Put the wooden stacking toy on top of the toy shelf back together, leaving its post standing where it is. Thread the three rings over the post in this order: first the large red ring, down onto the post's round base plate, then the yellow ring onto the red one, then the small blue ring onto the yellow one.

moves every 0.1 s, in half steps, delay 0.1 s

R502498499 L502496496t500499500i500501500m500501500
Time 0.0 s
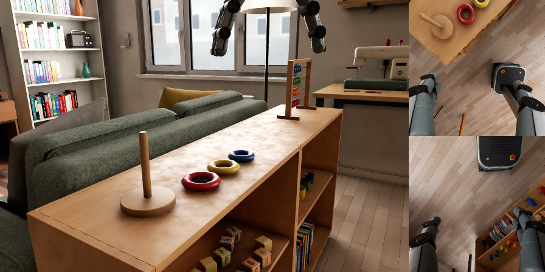C515 R697528411500600500402500480126t500425646i512574647m488574647e713485335 L523499362500600500598500520126t500575645i512426647m488426647e520410288

L497498500t500491500i500509500m500509500e506544485
L493502508t500492502i500502501m500502501e520612477
L492506516t500490503i500507502m500507502
L494506518t500498499i500504499m500504499
L494506518t500500498i500502499m500502499
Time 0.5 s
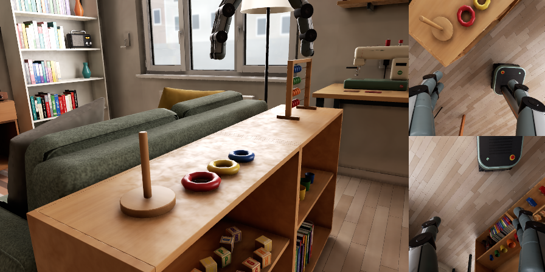C515 R697528411500600500402500480126t500425646i512574647m488574647e713485335 L521500364501600500598499520115t500565648i512433648m488433648e523427285

L488506524500502503500t500501498i500501499m500501499
L478510540497508502500t500499499i500503499m500503499
L471514551494516502500t500499500i500502500m500502500
R502500499 L474514551490524500500t500488502i500509501m500509501
L478510543487532503500t500499500i500501500m500501500
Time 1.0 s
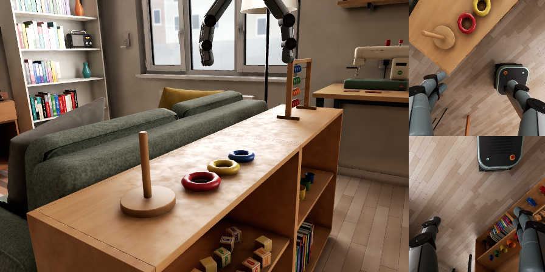C515 R697528411500600500402500480126t500425646i512574647m488574647e713485335 L515503374500600497599500513110t500564646i512437647m488437647e532450296

L481504538485536504500t500492501i500507501m500507501
L484502535486536505500t500504499i500497499m500497499
L485500532485536507500
L485502529485536507500
L486500528486534508500
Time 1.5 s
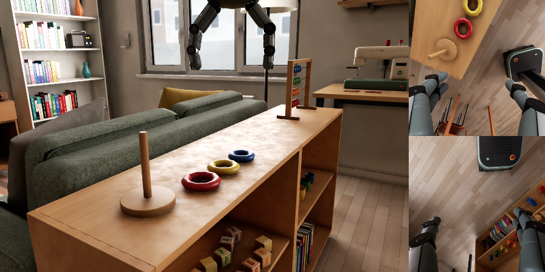C515 R697528411500600500402500480126t500425646i512574647m488574647e713485335 L510504383495599484598502482105t500562646i512439647m488439647e543460318

L488500530488536507500
L486498528488536507500
L486496528487536510500
L488496527489534511500
L488496527489534511500
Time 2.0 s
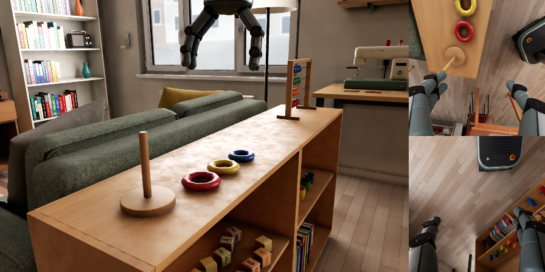C515 R697528411500600500402500480126t500425646i512574647m488574647e713485335 L506505391483596476588504452107t500563646i512438646m488438646e550460332

L488496527489536511500
L488496527491536512500
L488494527491534512500
L486494528493534513500
L485492529493536513500
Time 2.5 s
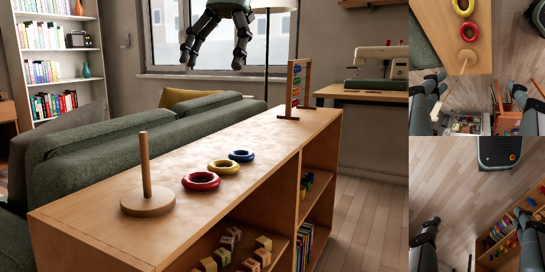C515 R697528411500600500402500480126t500425646i512574647m488574647e713485335 L502504398467591475569505428107t500563646i512438646m488438646e555459340

L485492529494536515500
L483490531494536515500
L485488532495534514500
L481486535495534514500
L483486534497528512500
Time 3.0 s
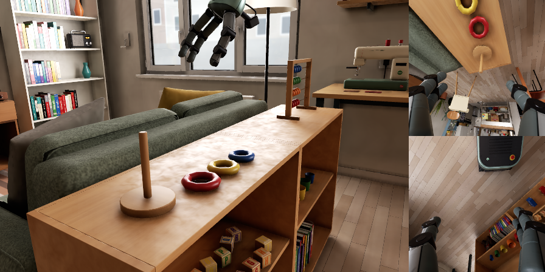C515 R697528411500600500402500480126t500425646i512574647m488574647e713485335 L497502407450585484542507410107t500563646i512438646m488438646e559459344

L492490519499516508500
hold
hold
L500498497
hold
hold
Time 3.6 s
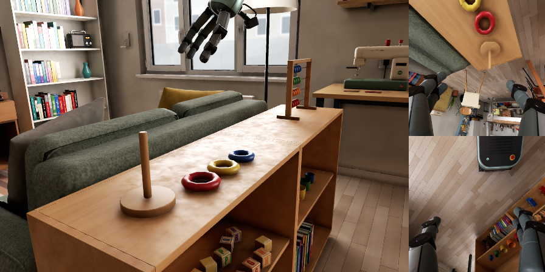C515 R697528411500600500402500480126t500425646i512574647m488574647e713485335 L495501411445582488533508406107t500563646i512438646m488438646e560459345

hold
hold
L504494495
hold
hold
hold
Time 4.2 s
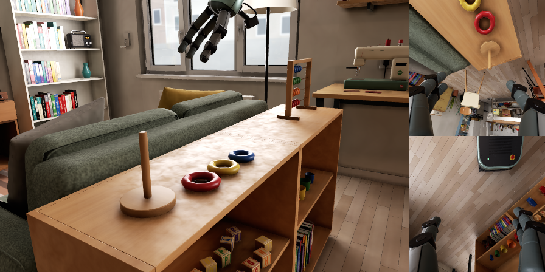C515 R697528411500600500402500480126t500425646i512574647m488574647e713485335 L495501410445582488533508406107t500563646i512438646m488438646e560459344

R502500499 L502498499
R502506499 L502504499
R502516499e500516503 L503514498e501514502
R502526499e500530503 L503526498e501528502
R502534499e500542503 L503536498e500540503
R502542499e500544503 L502542499e500542503
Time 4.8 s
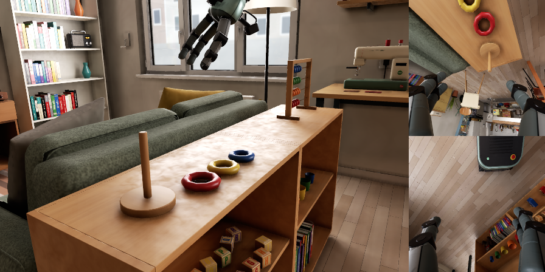C515 R697532411500600500402500480126t500425646i512574647m488574647e713488334 L495505410445582488533508406107t500563646i512438646m488438646e560462344

R502552499e500546500 L502550499e501544502
R500556497e500544500 L500552497e501544502
R502548499e500544500 L500546497e501542502
R502544496e501544502 L502542496e500542503
R502540499e500542503 L502540499e500542503
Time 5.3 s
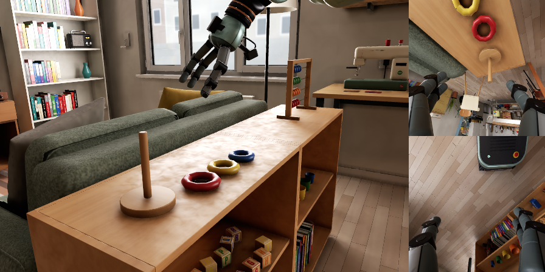C515 R697545411500600500402500480126t500425646i512574647m488574647e713499334 L495518410445582488533508406107t500563646i512438646m488438646e560473344

R502542499e500542503 L502540499e500542503
R502542499e500544503 L502540499e500542503
R502542499e500544503 L502540499e500542503
R502544499e500546503 L502544499e500544503
R502542499e500546503 L503542498e500544503
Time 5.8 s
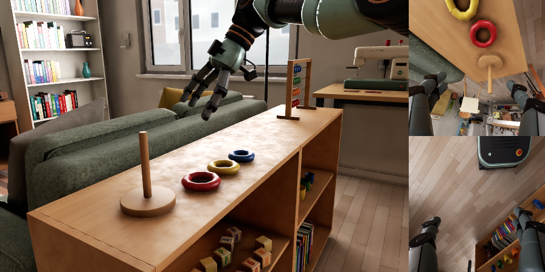C515 R697557411500600500402500480126t500425646i512574647m488574647e713511334 L495529410445582488533508406107t500563646i512438646m488438646e560484345

R502542499e500544503 L503540498e501542502
R500544497e498544501 L502542499e501542502
R500542497e500544503 L502540499e500542503
R500542497e500546503 L502540499e500544503
R502544499e500546503 L500542497e500544500
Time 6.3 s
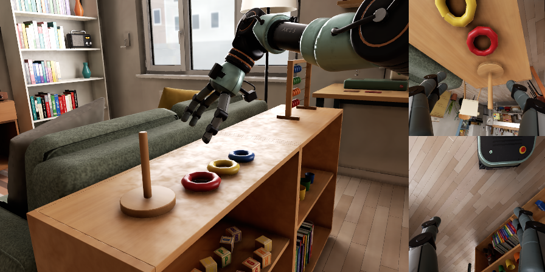C515 R697568411500600500402500480126t500425646i512574647m488574647e713522334 L495540410445582488533508406107t500563646i512438646m488438646e560496345

R502546499e500546503 L500546497e500544500
R502546499e500544503 L500546497e501544502
R502542499e500544503 L502542499e501542502
R502540499e500544503 L502538499e500542503
R502542499e500544503 L503538498e500544503
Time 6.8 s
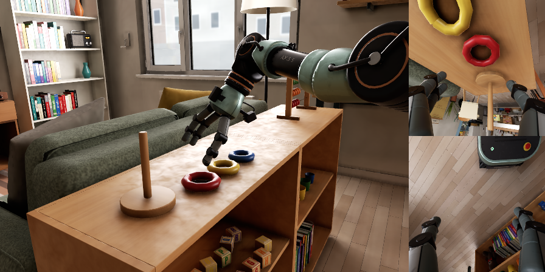C515 R697580411500600500402500480126t500425646i512574647m488574647e713534334 L495552410445582488533508406107t500563646i512438646m488438646e560507345

R500540500e500544503 L503538498e498544501
R500532500e499544506 L502532499e498542501
R500520500e498532504 L500520500e500530503
R502510499
hold
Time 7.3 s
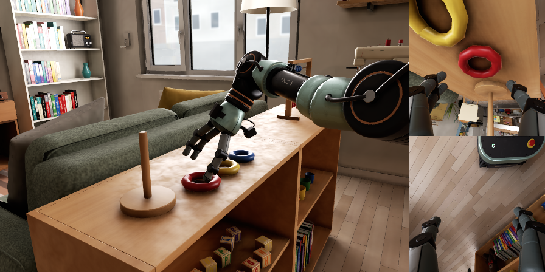C515 R697588411500600500402500480126t500425646i512574647m488574647e713545335 L495561410445582488533508406107t500563646i512438646m488438646e560518345

L502498496
hold
hold
L502502499
L504514499
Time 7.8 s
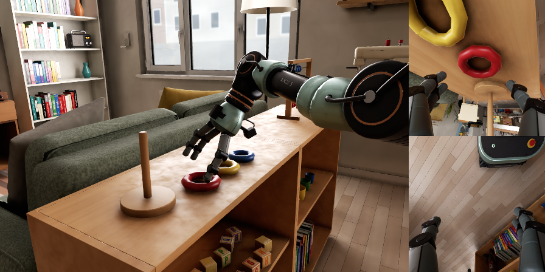C515 R697588411500600500402500480126t500425646i512574647m488574647e713545335 L495561410445582488533508406107t500563646i512438646m488438646e560518345

L507526499
L507532499
L504528499
L502520499502502499500
L502514499
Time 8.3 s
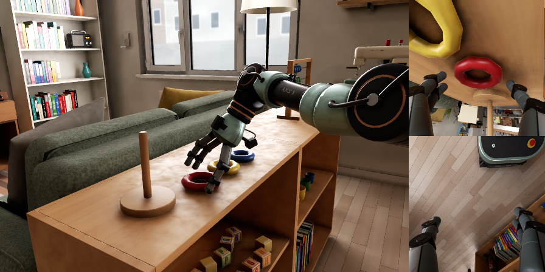C515 R697588411500600500402500480126t500425646i512574647m488574647e713545335 L496567410445582488533508406107t500563646i512438646m488438646e561519345

L502508499
L503506498
L503504498
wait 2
Lt500499500i500514502
Lt500491501i500516502
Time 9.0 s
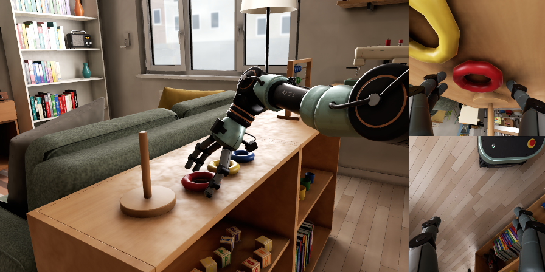C515 R697588411500600500402500480126t500425646i512574647m488574647e713545335 L496569410445583488532508406107t500563646i512438646m488438646e562519345

Lt500490501i500516501
Li500512500
Li500509499
Li500510499
Li500513499
Li500515499
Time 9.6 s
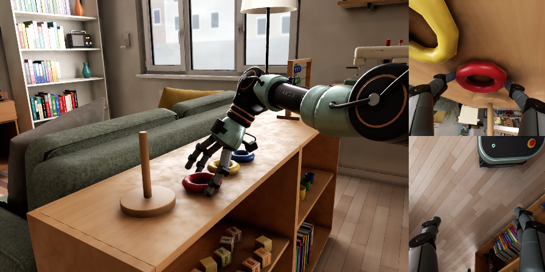C515 R697588411500600500402500480126t500425646i512574647m488574647e713545335 L496569410445583488532508406095t500559646i512456648m488438646e562519345

Li500515499
Li500514499
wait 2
L500482497
L499456496503502500500i500513499
L494424492501514502500
L492408486500526500500
L486406483500534500500
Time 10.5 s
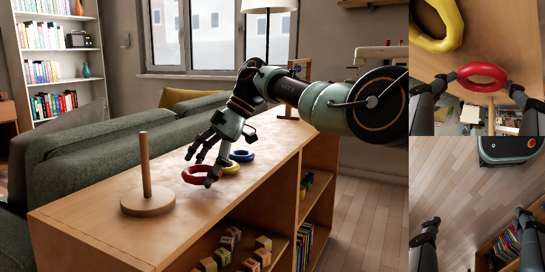C515 R697588411500600500402500480126t500425646i512574647m488574647e713545335 L496562410445583491528509405095t500560646i512457648m488438646e560520342

L482416481500536500500
L476424478500536500500
L473430475500536500500
L469434471501536502500
L465438469501536502500
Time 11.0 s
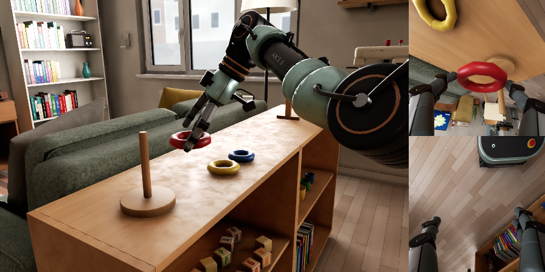C515 R697588411500600500402500480126t500425646i512574647m488574647e713545335 L491541406444583509498509400095t500560646i512457648m488438646e548519330

L457442465500536500500
L450448458500538500500
L442462451500536500500
L439476448500530500500
L451492457500520500500
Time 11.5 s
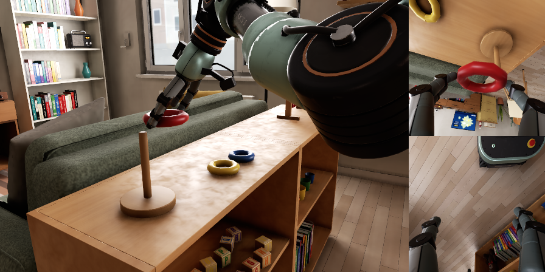C515 R697588411500600500402500480126t500425646i512574647m488574647e713545335 L479528397449582526466509406095t500560646i512457648m488438646e531506310

L467500470502510499500
L482504484
L490502490
L497500492500500500500
hold
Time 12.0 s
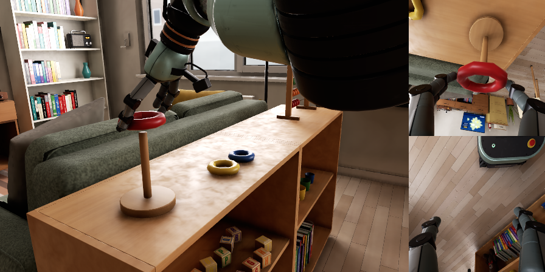C515 R697588411500600500402500480126t500425646i512574647m488574647e713545335 L470528390452582531458509410095t500560646i512457648m488438646e524495299

hold
hold
L503520500498500501500
L504542502
L504566502
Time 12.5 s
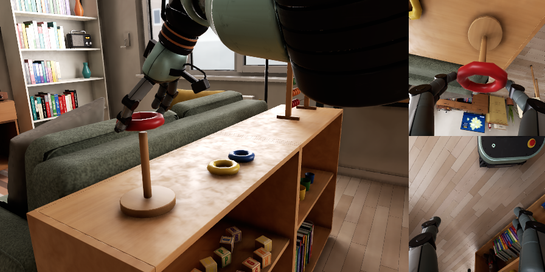C515 R697588411500600500402500480126t500425646i512574647m488574647e713545335 L470531390452582530457508410095t500560646i512457648m488438646e525497299

L502572499
L502580496
L503578498500500500500
L502576499
L502570499
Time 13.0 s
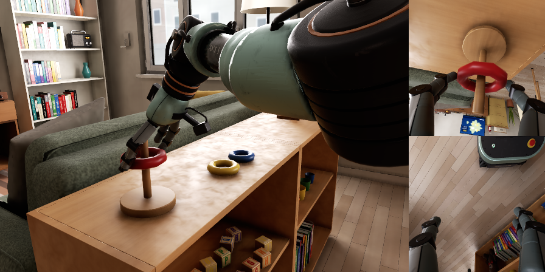C515 R697588411500600500402500480126t500425646i512574647m488574647e713545335 L470549390452583530457508410095t500560646i512457648m488438646e529505300

L502556499
L503542498
L503528498
L503518498
L502510499
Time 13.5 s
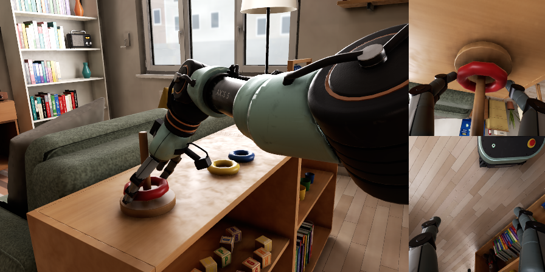C515 R697588411500600500402500480126t500425646i512574647m488574647e713545335 L470563390452583530457508410095t500560646i512457648m488438646e534512302

L502506499
hold
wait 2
L502498499t500496501i500506500
Lt500501500i500501500
Lt500502500i500499500m500498500
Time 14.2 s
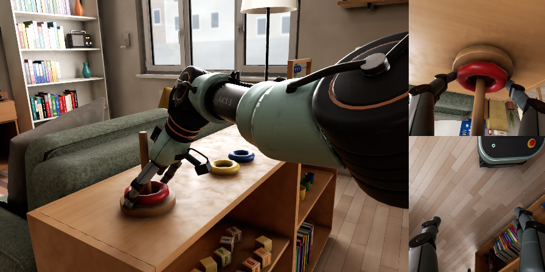C515 R697588411500600500402500480126t500425646i512574647m488574647e713545335 L470565390452583530457508410096t500561646i512457648m488438646e535513302

Lt500503500i500497500m500497500
L502496499t500503500i500496500m500495500
Li500491500
Lt500499500i500486499m500501500
Lt500498500m500504500
Lt500498500m500506500
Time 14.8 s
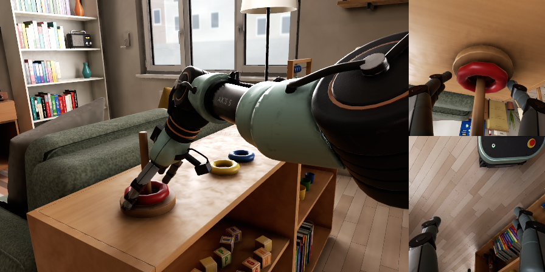C515 R697588411500600500402500480126t500425646i512574647m488574647e713545335 L470565390452583530457508410107t500563646i512445648m488435646e535513302

L502494499t500498500
hold
Lm500501500
hold
hold
L520480497
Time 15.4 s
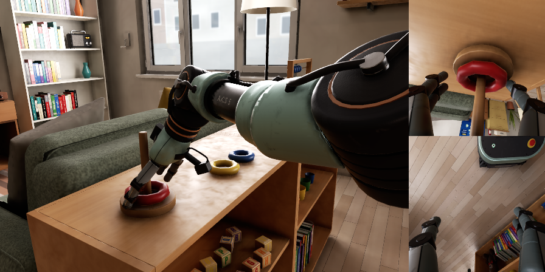C515 R697588411500600500402500480126t500425646i512574647m488574647e713545335 L470565390452583530457508410104t500561646i512441647m488440646e535513302

L540462496500502500500
L562450508500510500500
L574450523500520500500
L575460538500530500500
L564470546500536500500
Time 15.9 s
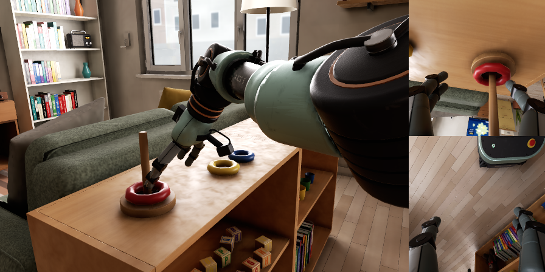C515 R697588411500600500402500480126t500425646i512574647m488574647e713545335 L483556394455582535449508414104t500561646i512441647m488440646e533510297

L552482548499538498500
L546486550499540498500
L544492550500540500500
L540496548501538502500
L539498551500538500500
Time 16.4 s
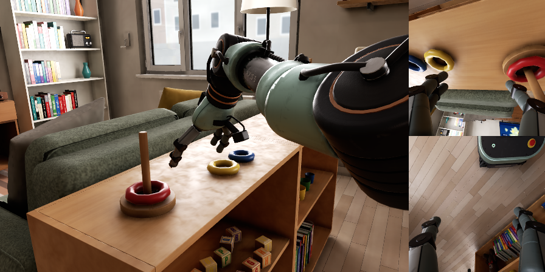C515 R697588411500600500402500480126t500425646i512574647m488574647e713545335 L496552407469583547423508436104t500561646i512441647m488440646e535514302

L535500551500538500500
L536504556502540499500
L537508557502538499500
L536516563500538500500
L534524563501534502500
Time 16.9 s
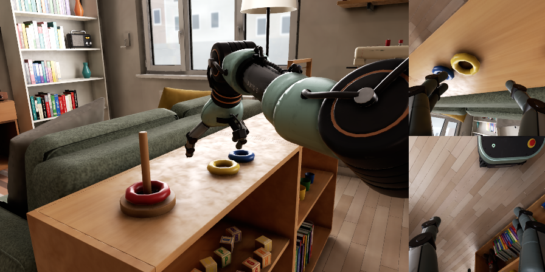C515 R697588411500600500402500480126t500425646i512574647m488574647e713545335 L505554421487583554407509465104t500561646i512441647m488440646e541518315

L528526552501524502500
L519524534500512500500
L511518517500506500500
L503512508
hold
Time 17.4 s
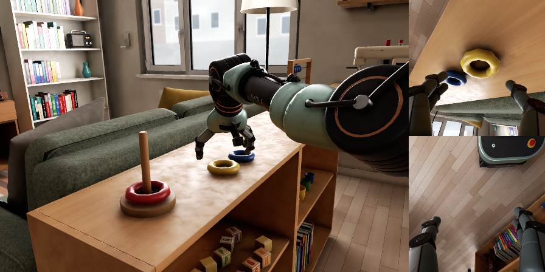C515 R697588411500600500402500480126t500425646i512574647m488574647e713545335 L510561431496583556402509481104t500561646i512441647m488440646e548520327

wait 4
L500498497
hold
hold
hold
L502516496501498502500t500497500i500501500m500503500
L501532494t500490501i500507501m500509501
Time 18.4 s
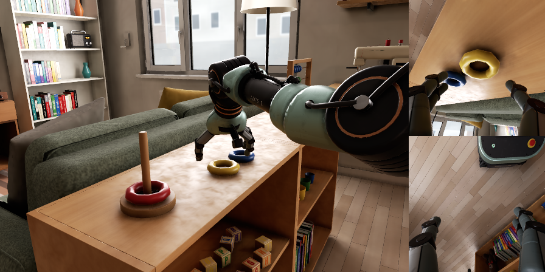C515 R697588411500600500402500480126t500425646i512574647m488574647e713545335 L510561431496583556402509480104t500561646i512441647m488440646e548520328

L502536496t500496501i500503501m500504501
L502524499t500489501i500509501m500509501
L502514499t500504499i500497499m500497499
L502508499m500496499
Lt500507499i500495499
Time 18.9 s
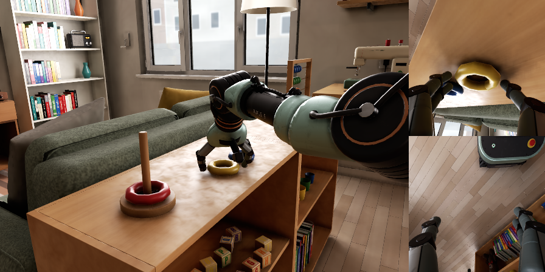C515 R697588411500600500402500480126t500425646i512574647m488574647e713545335 L510569431495583556402508480088t500552647i512447648m488448647e549522327

L502500499
Lt500502500
Lt500502500
Lt500499500i500508500
Lt500495500i500516501
Lt500488501i500516501
Li500515500
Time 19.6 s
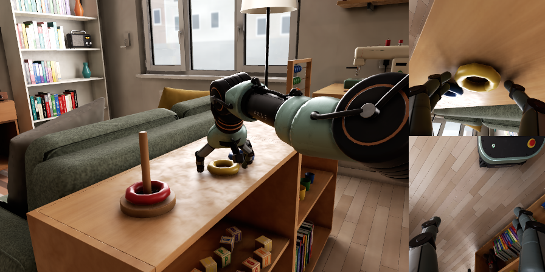C515 R697588411500600500402500480126t500425646i512574647m488574647e713545335 L510569431495583556402508480095t500558646i512450647m488443646e550522327

Li500512499
Li500514498
Li500515498
Li500515498
Li500515498
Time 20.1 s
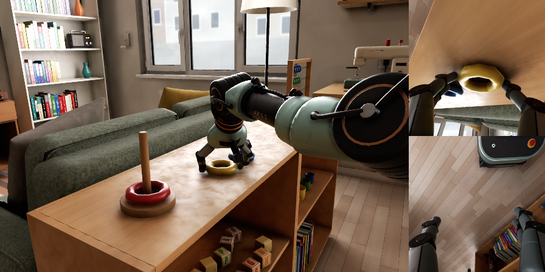C515 R697588411500600500402500480126t500425646i512574647m488574647e713545335 L510569431495582556402508480085t500553646i512459647m488443646e550522327

hold
hold
L499478496
L494452492500498500500
L485422484500492500500
L478406472500484500500
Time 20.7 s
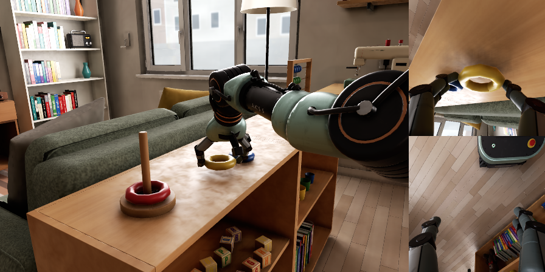C515 R697588411500600500402500480126t500425646i512574647m488574647e713545335 L509563430494583556403508478086t500554646i512460647m488443646e548521326

L466400460500474500500
L459406451500470500500
L451412444502466499500
L449420441500466497500
L442426436499464498500
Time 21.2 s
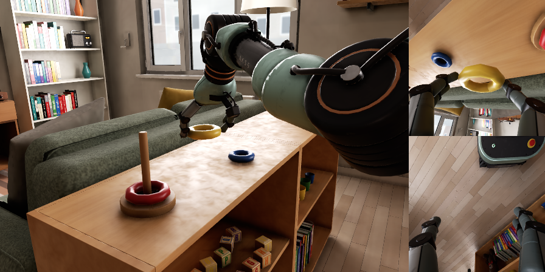C515 R697588411500600500402500480126t500425646i512574647m488574647e713545335 L498541419481582553411508455086t500554646i512460647m488443646e538514317

L438436429500464500500
L435450426500464500500
L430458423500466500500
L431474424500472500500
L439488431500478500500
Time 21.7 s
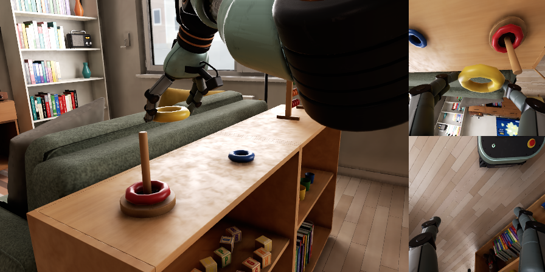C515 R697588411500600500402500480126t500425646i512574647m488574647e713545335 L481527401466583545429509430086t500554646i512460647m488443646e526499303

L453496446
L469500463500494500500
L482502476
L493502485
L498498491
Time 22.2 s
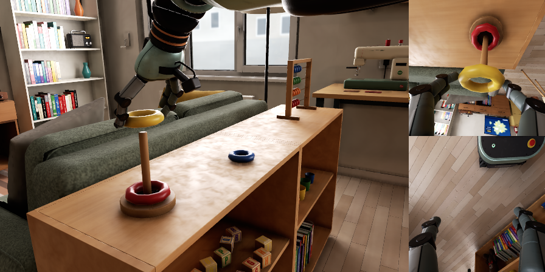C515 R697588411500600500402500480126t500425646i512574647m488574647e713545335 L471528390462583542435509424086t500554646i512460647m488443646e521483292

hold
hold
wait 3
L505498496
hold
hold
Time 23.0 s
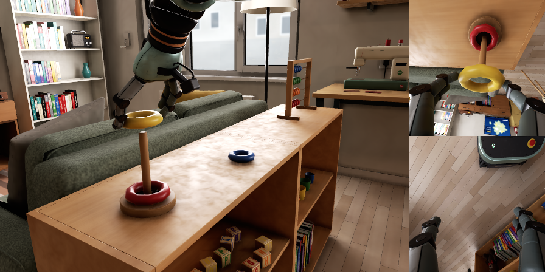C515 R697588411500600500402500480126t500425646i512574647m488574647e713545335 L471528390462583542435509424086t500554646i512460647m488443646e521481291

hold
L504520499
L504546499
L504570499
L502578499
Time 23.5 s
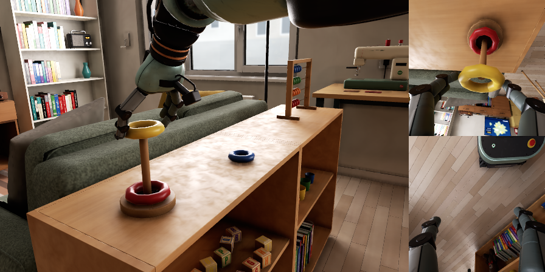C515 R697588411500600500402500480126t500425646i512574647m488574647e713545335 L471534390462583542435509425086t500554646i512460647m488443646e522485291

L503584498
L503582498
L503568498
L503552498
L502536499
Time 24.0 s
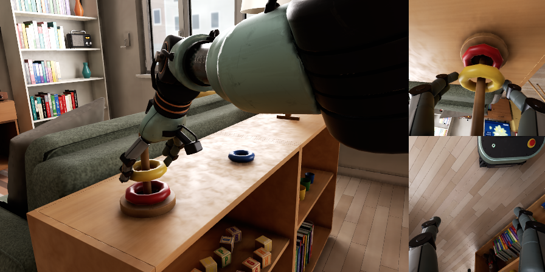C515 R697588411500600500402500480126t500425646i512574647m488574647e713545335 L471554390463583542435509425086t500554646i512460647m488443646e527500293

L502524499
L500514497
L503508498
hold
hold
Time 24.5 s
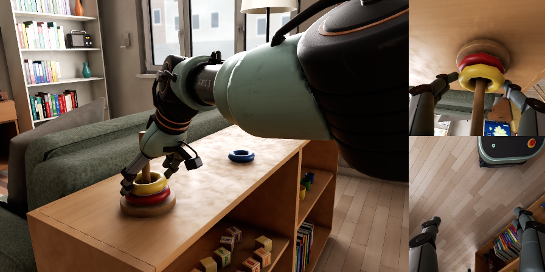C515 R697588411500600500402500480126t500425646i512574647m488574647e713545335 L471560390462583542435509425086t500555646i512460647m488443646e529505294

hold
L502498499t500494501i500510499
L502496499t500498500i500503500
L502496499500500500500t500501500i500499500m500499500
Lt500502500i500498500m500497500
Lt500503500i500497500m500496500
Lt500504500i500496500m500495500
Lt500502500i500487500m500498500
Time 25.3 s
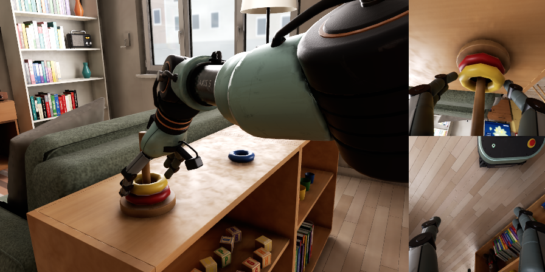C515 R697588411500600500402500480126t500425646i512574647m488574647e713545335 L471560390462583542435508425092t500558646i512458647m488439646e529505295

Lt500499500i500487500m500502500
Lt500498499m500505500
L500496500m500505500
hold
L502496499m500502500
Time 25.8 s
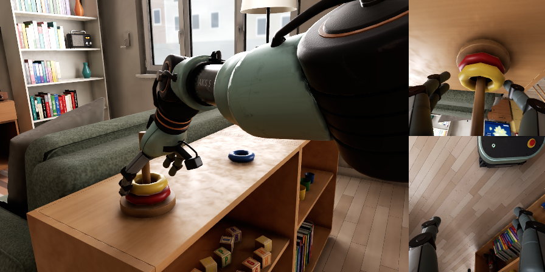C515 R697588411500600500402500480126t500425646i512574647m488574647e713545335 L471560390462583542435508425096t500557645i512445647m488443646e529505295

hold
hold
L520482490
L542466485
L570456499
L587458521
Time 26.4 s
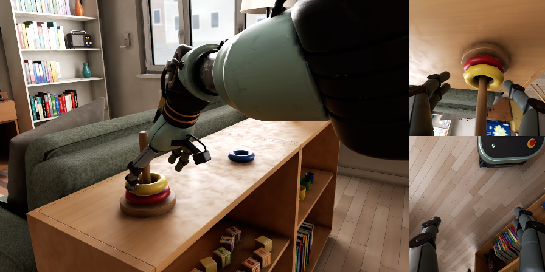C515 R697588411500600500402500480126t500425646i512574647m488574647e713545335 L476556388462583542435508424096t500557645i512444647m488444646e527500291

L592466547
L588476568
L581486584
L574490592
L569496596
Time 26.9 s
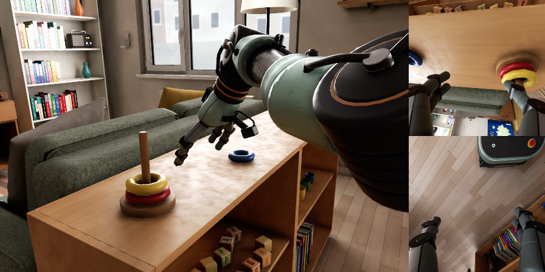C515 R697588411500600500402500480126t500425646i512574647m488574647e713545335 L498550404462583542435509425096t500557645i512444647m488444646e534513300

L566502595
L563506598
L561510597
L559514601
L555518599
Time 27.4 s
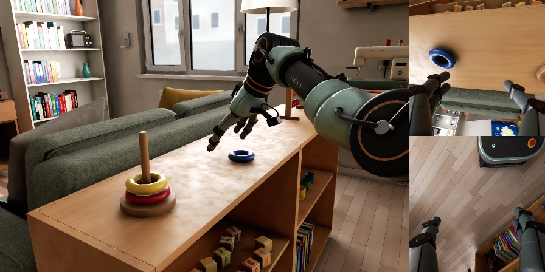C515 R697588411500600500402500480126t500425646i512574647m488574647e713545335 L514552429463583541435508425096t500557645i512444647m488444646e556526329

L548524594
L539528583
L526528563
L515524539
L504520518
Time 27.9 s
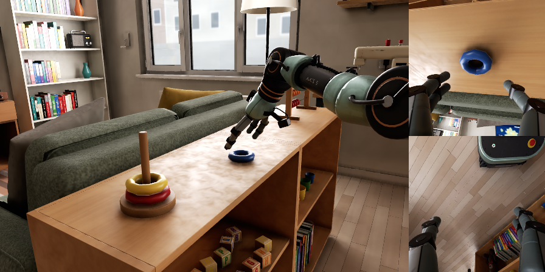C515 R697588411500600500402500480126t500425646i512574647m488574647e713545335 L524558451462583541435508425096t500557645i512444647m488444646e571520350

L499512506
hold
L500500497
hold
hold
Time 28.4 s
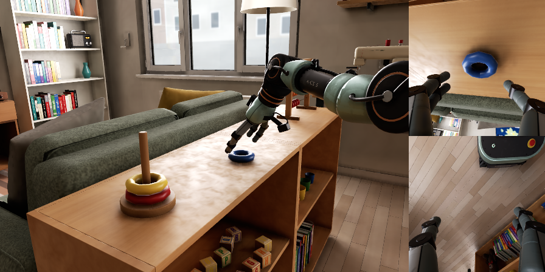C515 R697588411500600500402500480126t500425646i512574647m488574647e713545335 L524561452462583542435508425096t500557645i512444647m488444646e572518353

hold
hold
L499498498
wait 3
L499516498t500497501i500501500m500503501
L497532500t500490501i500507501m500508501
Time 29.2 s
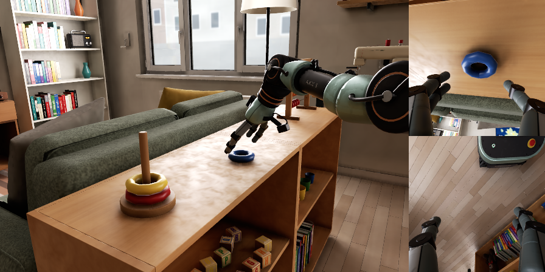C515 R697588411500600500402500480126t500425646i512574647m488574647e713545335 L523561452462583542435508425096t500557645i512444647m488444646e571518353

L499536498t500496500i500503500m500503500
L502524499t500489500i500509500m500509500
L500516497t500504499i500498499m500497499
L500508497
L500502497m500495500
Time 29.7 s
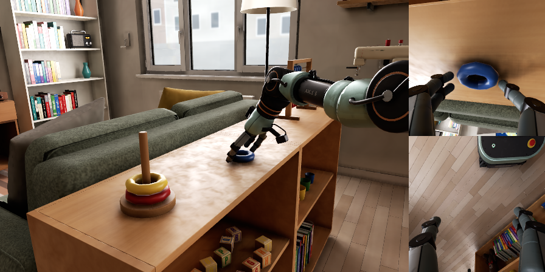C515 R697588411500600500402500480126t500425646i512574647m488574647e713545335 L523569453462583542435508425083t500550646i512450647m488450647e572518353

Lt500503500
hold
hold
Lt500498500i500509500
Lt500493500i500515500
L502500499t500483500i500515500
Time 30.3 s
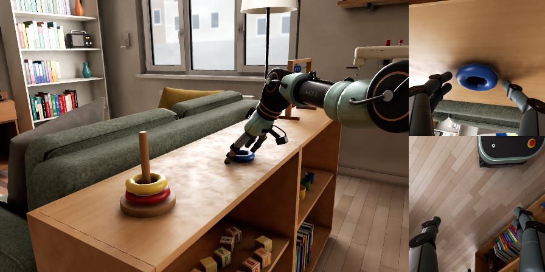C515 R697588411500600500402500480126t500425646i512574647m488574647e713545335 L523569452462583542435508425088t500554645i512451646m488446647e572518353

Li500513500
Li500512500
Li500513500
Li500513499
hold
Li500512499
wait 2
L498480494
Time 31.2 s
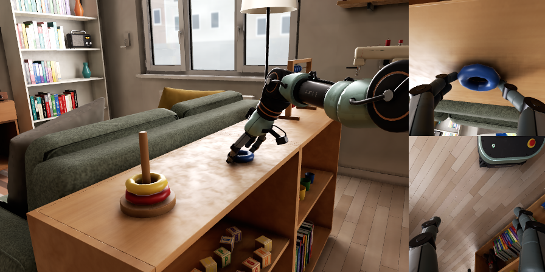C515 R697588411500600500402500480126t500425646i512574647m488574647e713545335 L523569452462583542435508425076t500546646i512459647m488446647e572518353

L492456486
L475432471501498502500
L463424455501494502500
L452422441500492500500
L447424435500492500500
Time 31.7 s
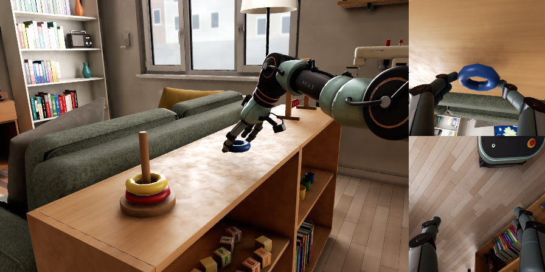C515 R697588411500600500402500480126t500425646i512574647m488574647e713545335 L519558447461582541436508424076t500546646i512459647m488446647e568520349

L442432429500490500500
L444440427500490500500
L441442427500490500500
L438444424500488500500
L438450424499488498500
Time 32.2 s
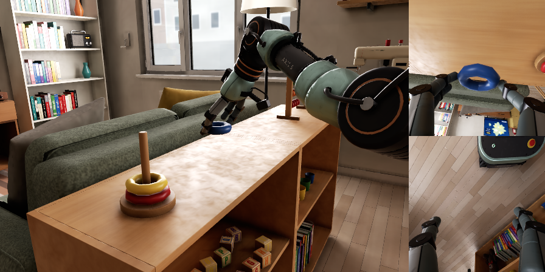C515 R697588411500600500402500480126t500425646i512574647m488574647e713545335 L504542430458582538443508419076t500546646i512459647m488446647e554520336

L436452421499488498500
L436458421500488500500
L433460418500488500500
L435468419500490500500
L433472418500492500500
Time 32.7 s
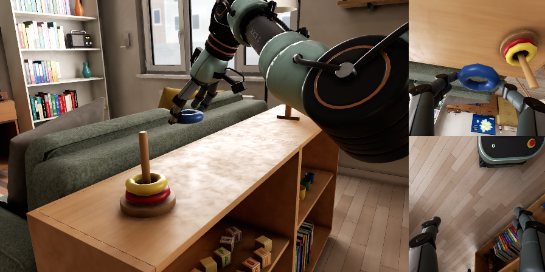C515 R697588411500600500402500480126t500425646i512574647m488574647e713545335 L487531410454582533452509413076t500546646i512459647m488446647e537512320

L439482421500492500500
L446490431500494500500
L458496446
L475500464
L486502478
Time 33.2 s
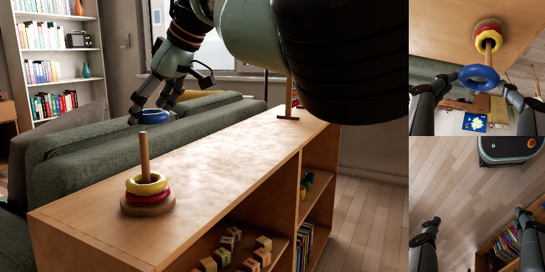C515 R697588411500600500402500480126t500425646i512574647m488574647e713545335 L472527392452582531457508410076t500546646i512459647m488446647e525497300

L492502486
hold
hold
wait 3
L503496498
L505496496
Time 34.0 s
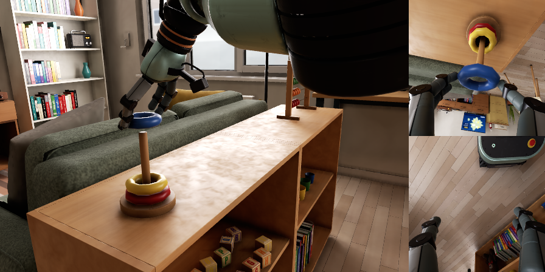C515 R697588411500600500402500480126t500425646i512574647m488574647e713545335 L470528389453582531457508410076t500546646i512459647m488446647e524493297

hold
hold
hold
L501518502
L501540502
L501560502
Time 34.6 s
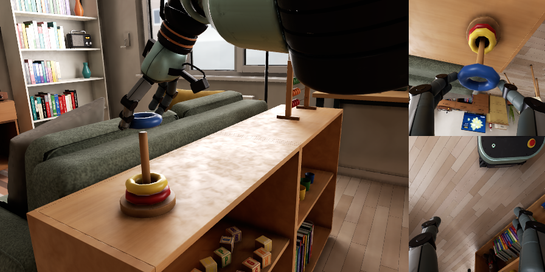C515 R697588411500600500402500480126t500425646i512574647m488574647e713545335 L470529389452582531456508410076t500546646i512459647m488446647e524493297

L502570499
L503574498
L503568498500500500500
L502556499
L502540499
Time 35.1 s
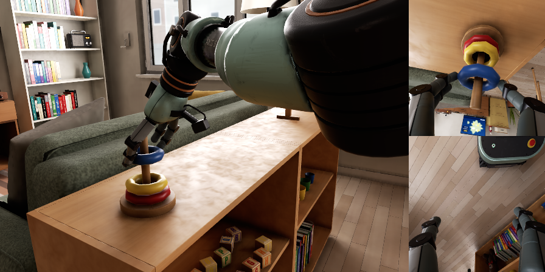C515 R697588411500600500402500480126t500425646i512574647m488574647e713545335 L470547389453583531457508410076t500546646i512459647m488446647e528503298

L503526498
L503516498
L503510498
L502506499
hold
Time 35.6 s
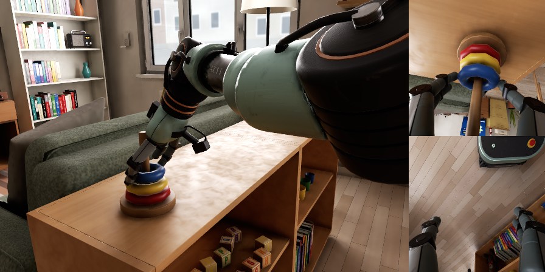C515 R697588411500600500402500480126t500425646i512574647m488574647e713545335 L470555389453583531457508410076t500546646i512459647m488446647e530507299

hold
Lt500494500i500509499
L502496499t500498500i500503500
L502494499t500501500i500499500m500499500
L502490499t500502500i500498500m500497500
L503472498t500503500i500497500m500496500
L506448495t500504500i500496500m500495500
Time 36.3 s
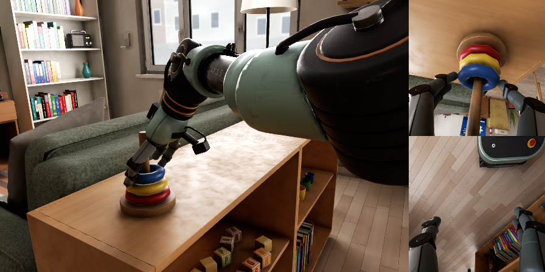C515 R697588411500600500402500480126t500425646i512574647m488574647e713545335 L470555389453583531457508410079t500547646i512458647m488445647e530507299

L508418494t500511500i500485500m500491500
L509398495m500494500
L509388495i500490499m500499499
L509394495m500504499
L506416495m500505500
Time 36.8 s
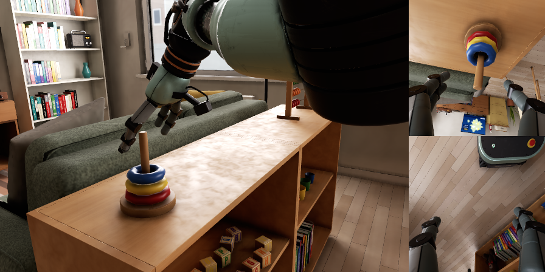C515 R697588411500600500402500480126t500425646i512574647m488574647e713545335 L471535389453582531457508410101t500558646i512443647m488437647e525495296

L505442496
L505470496
hold
hold
hold
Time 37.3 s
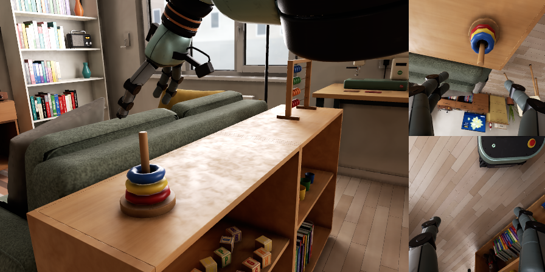C515 R697588411500600500402500480126t500425646i512574647m488574647e713545335 L472522388453583531457508410100t500559646i512442647m488442647e522488295

L502496499
hold
hold
hold
hold
hold
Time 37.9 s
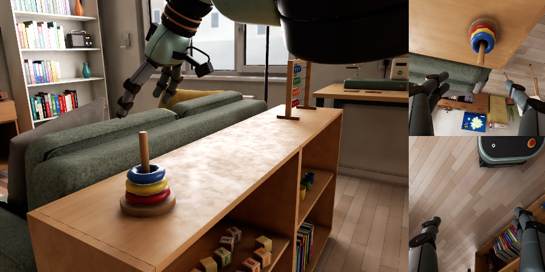C515 R697588411500600500402500480126t500425646i512574647m488574647e713545335 L472522388453583531457508410100t500559646i512442647m488442647e522488295

hold
hold
hold
hold
hold
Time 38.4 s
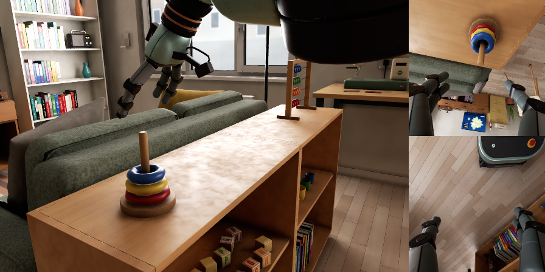C515 R697588411500600500402500480126t500425646i512574647m488574647e713545335 L472522388453583531457508410100t500559646i512442647m488442647e522488295

done
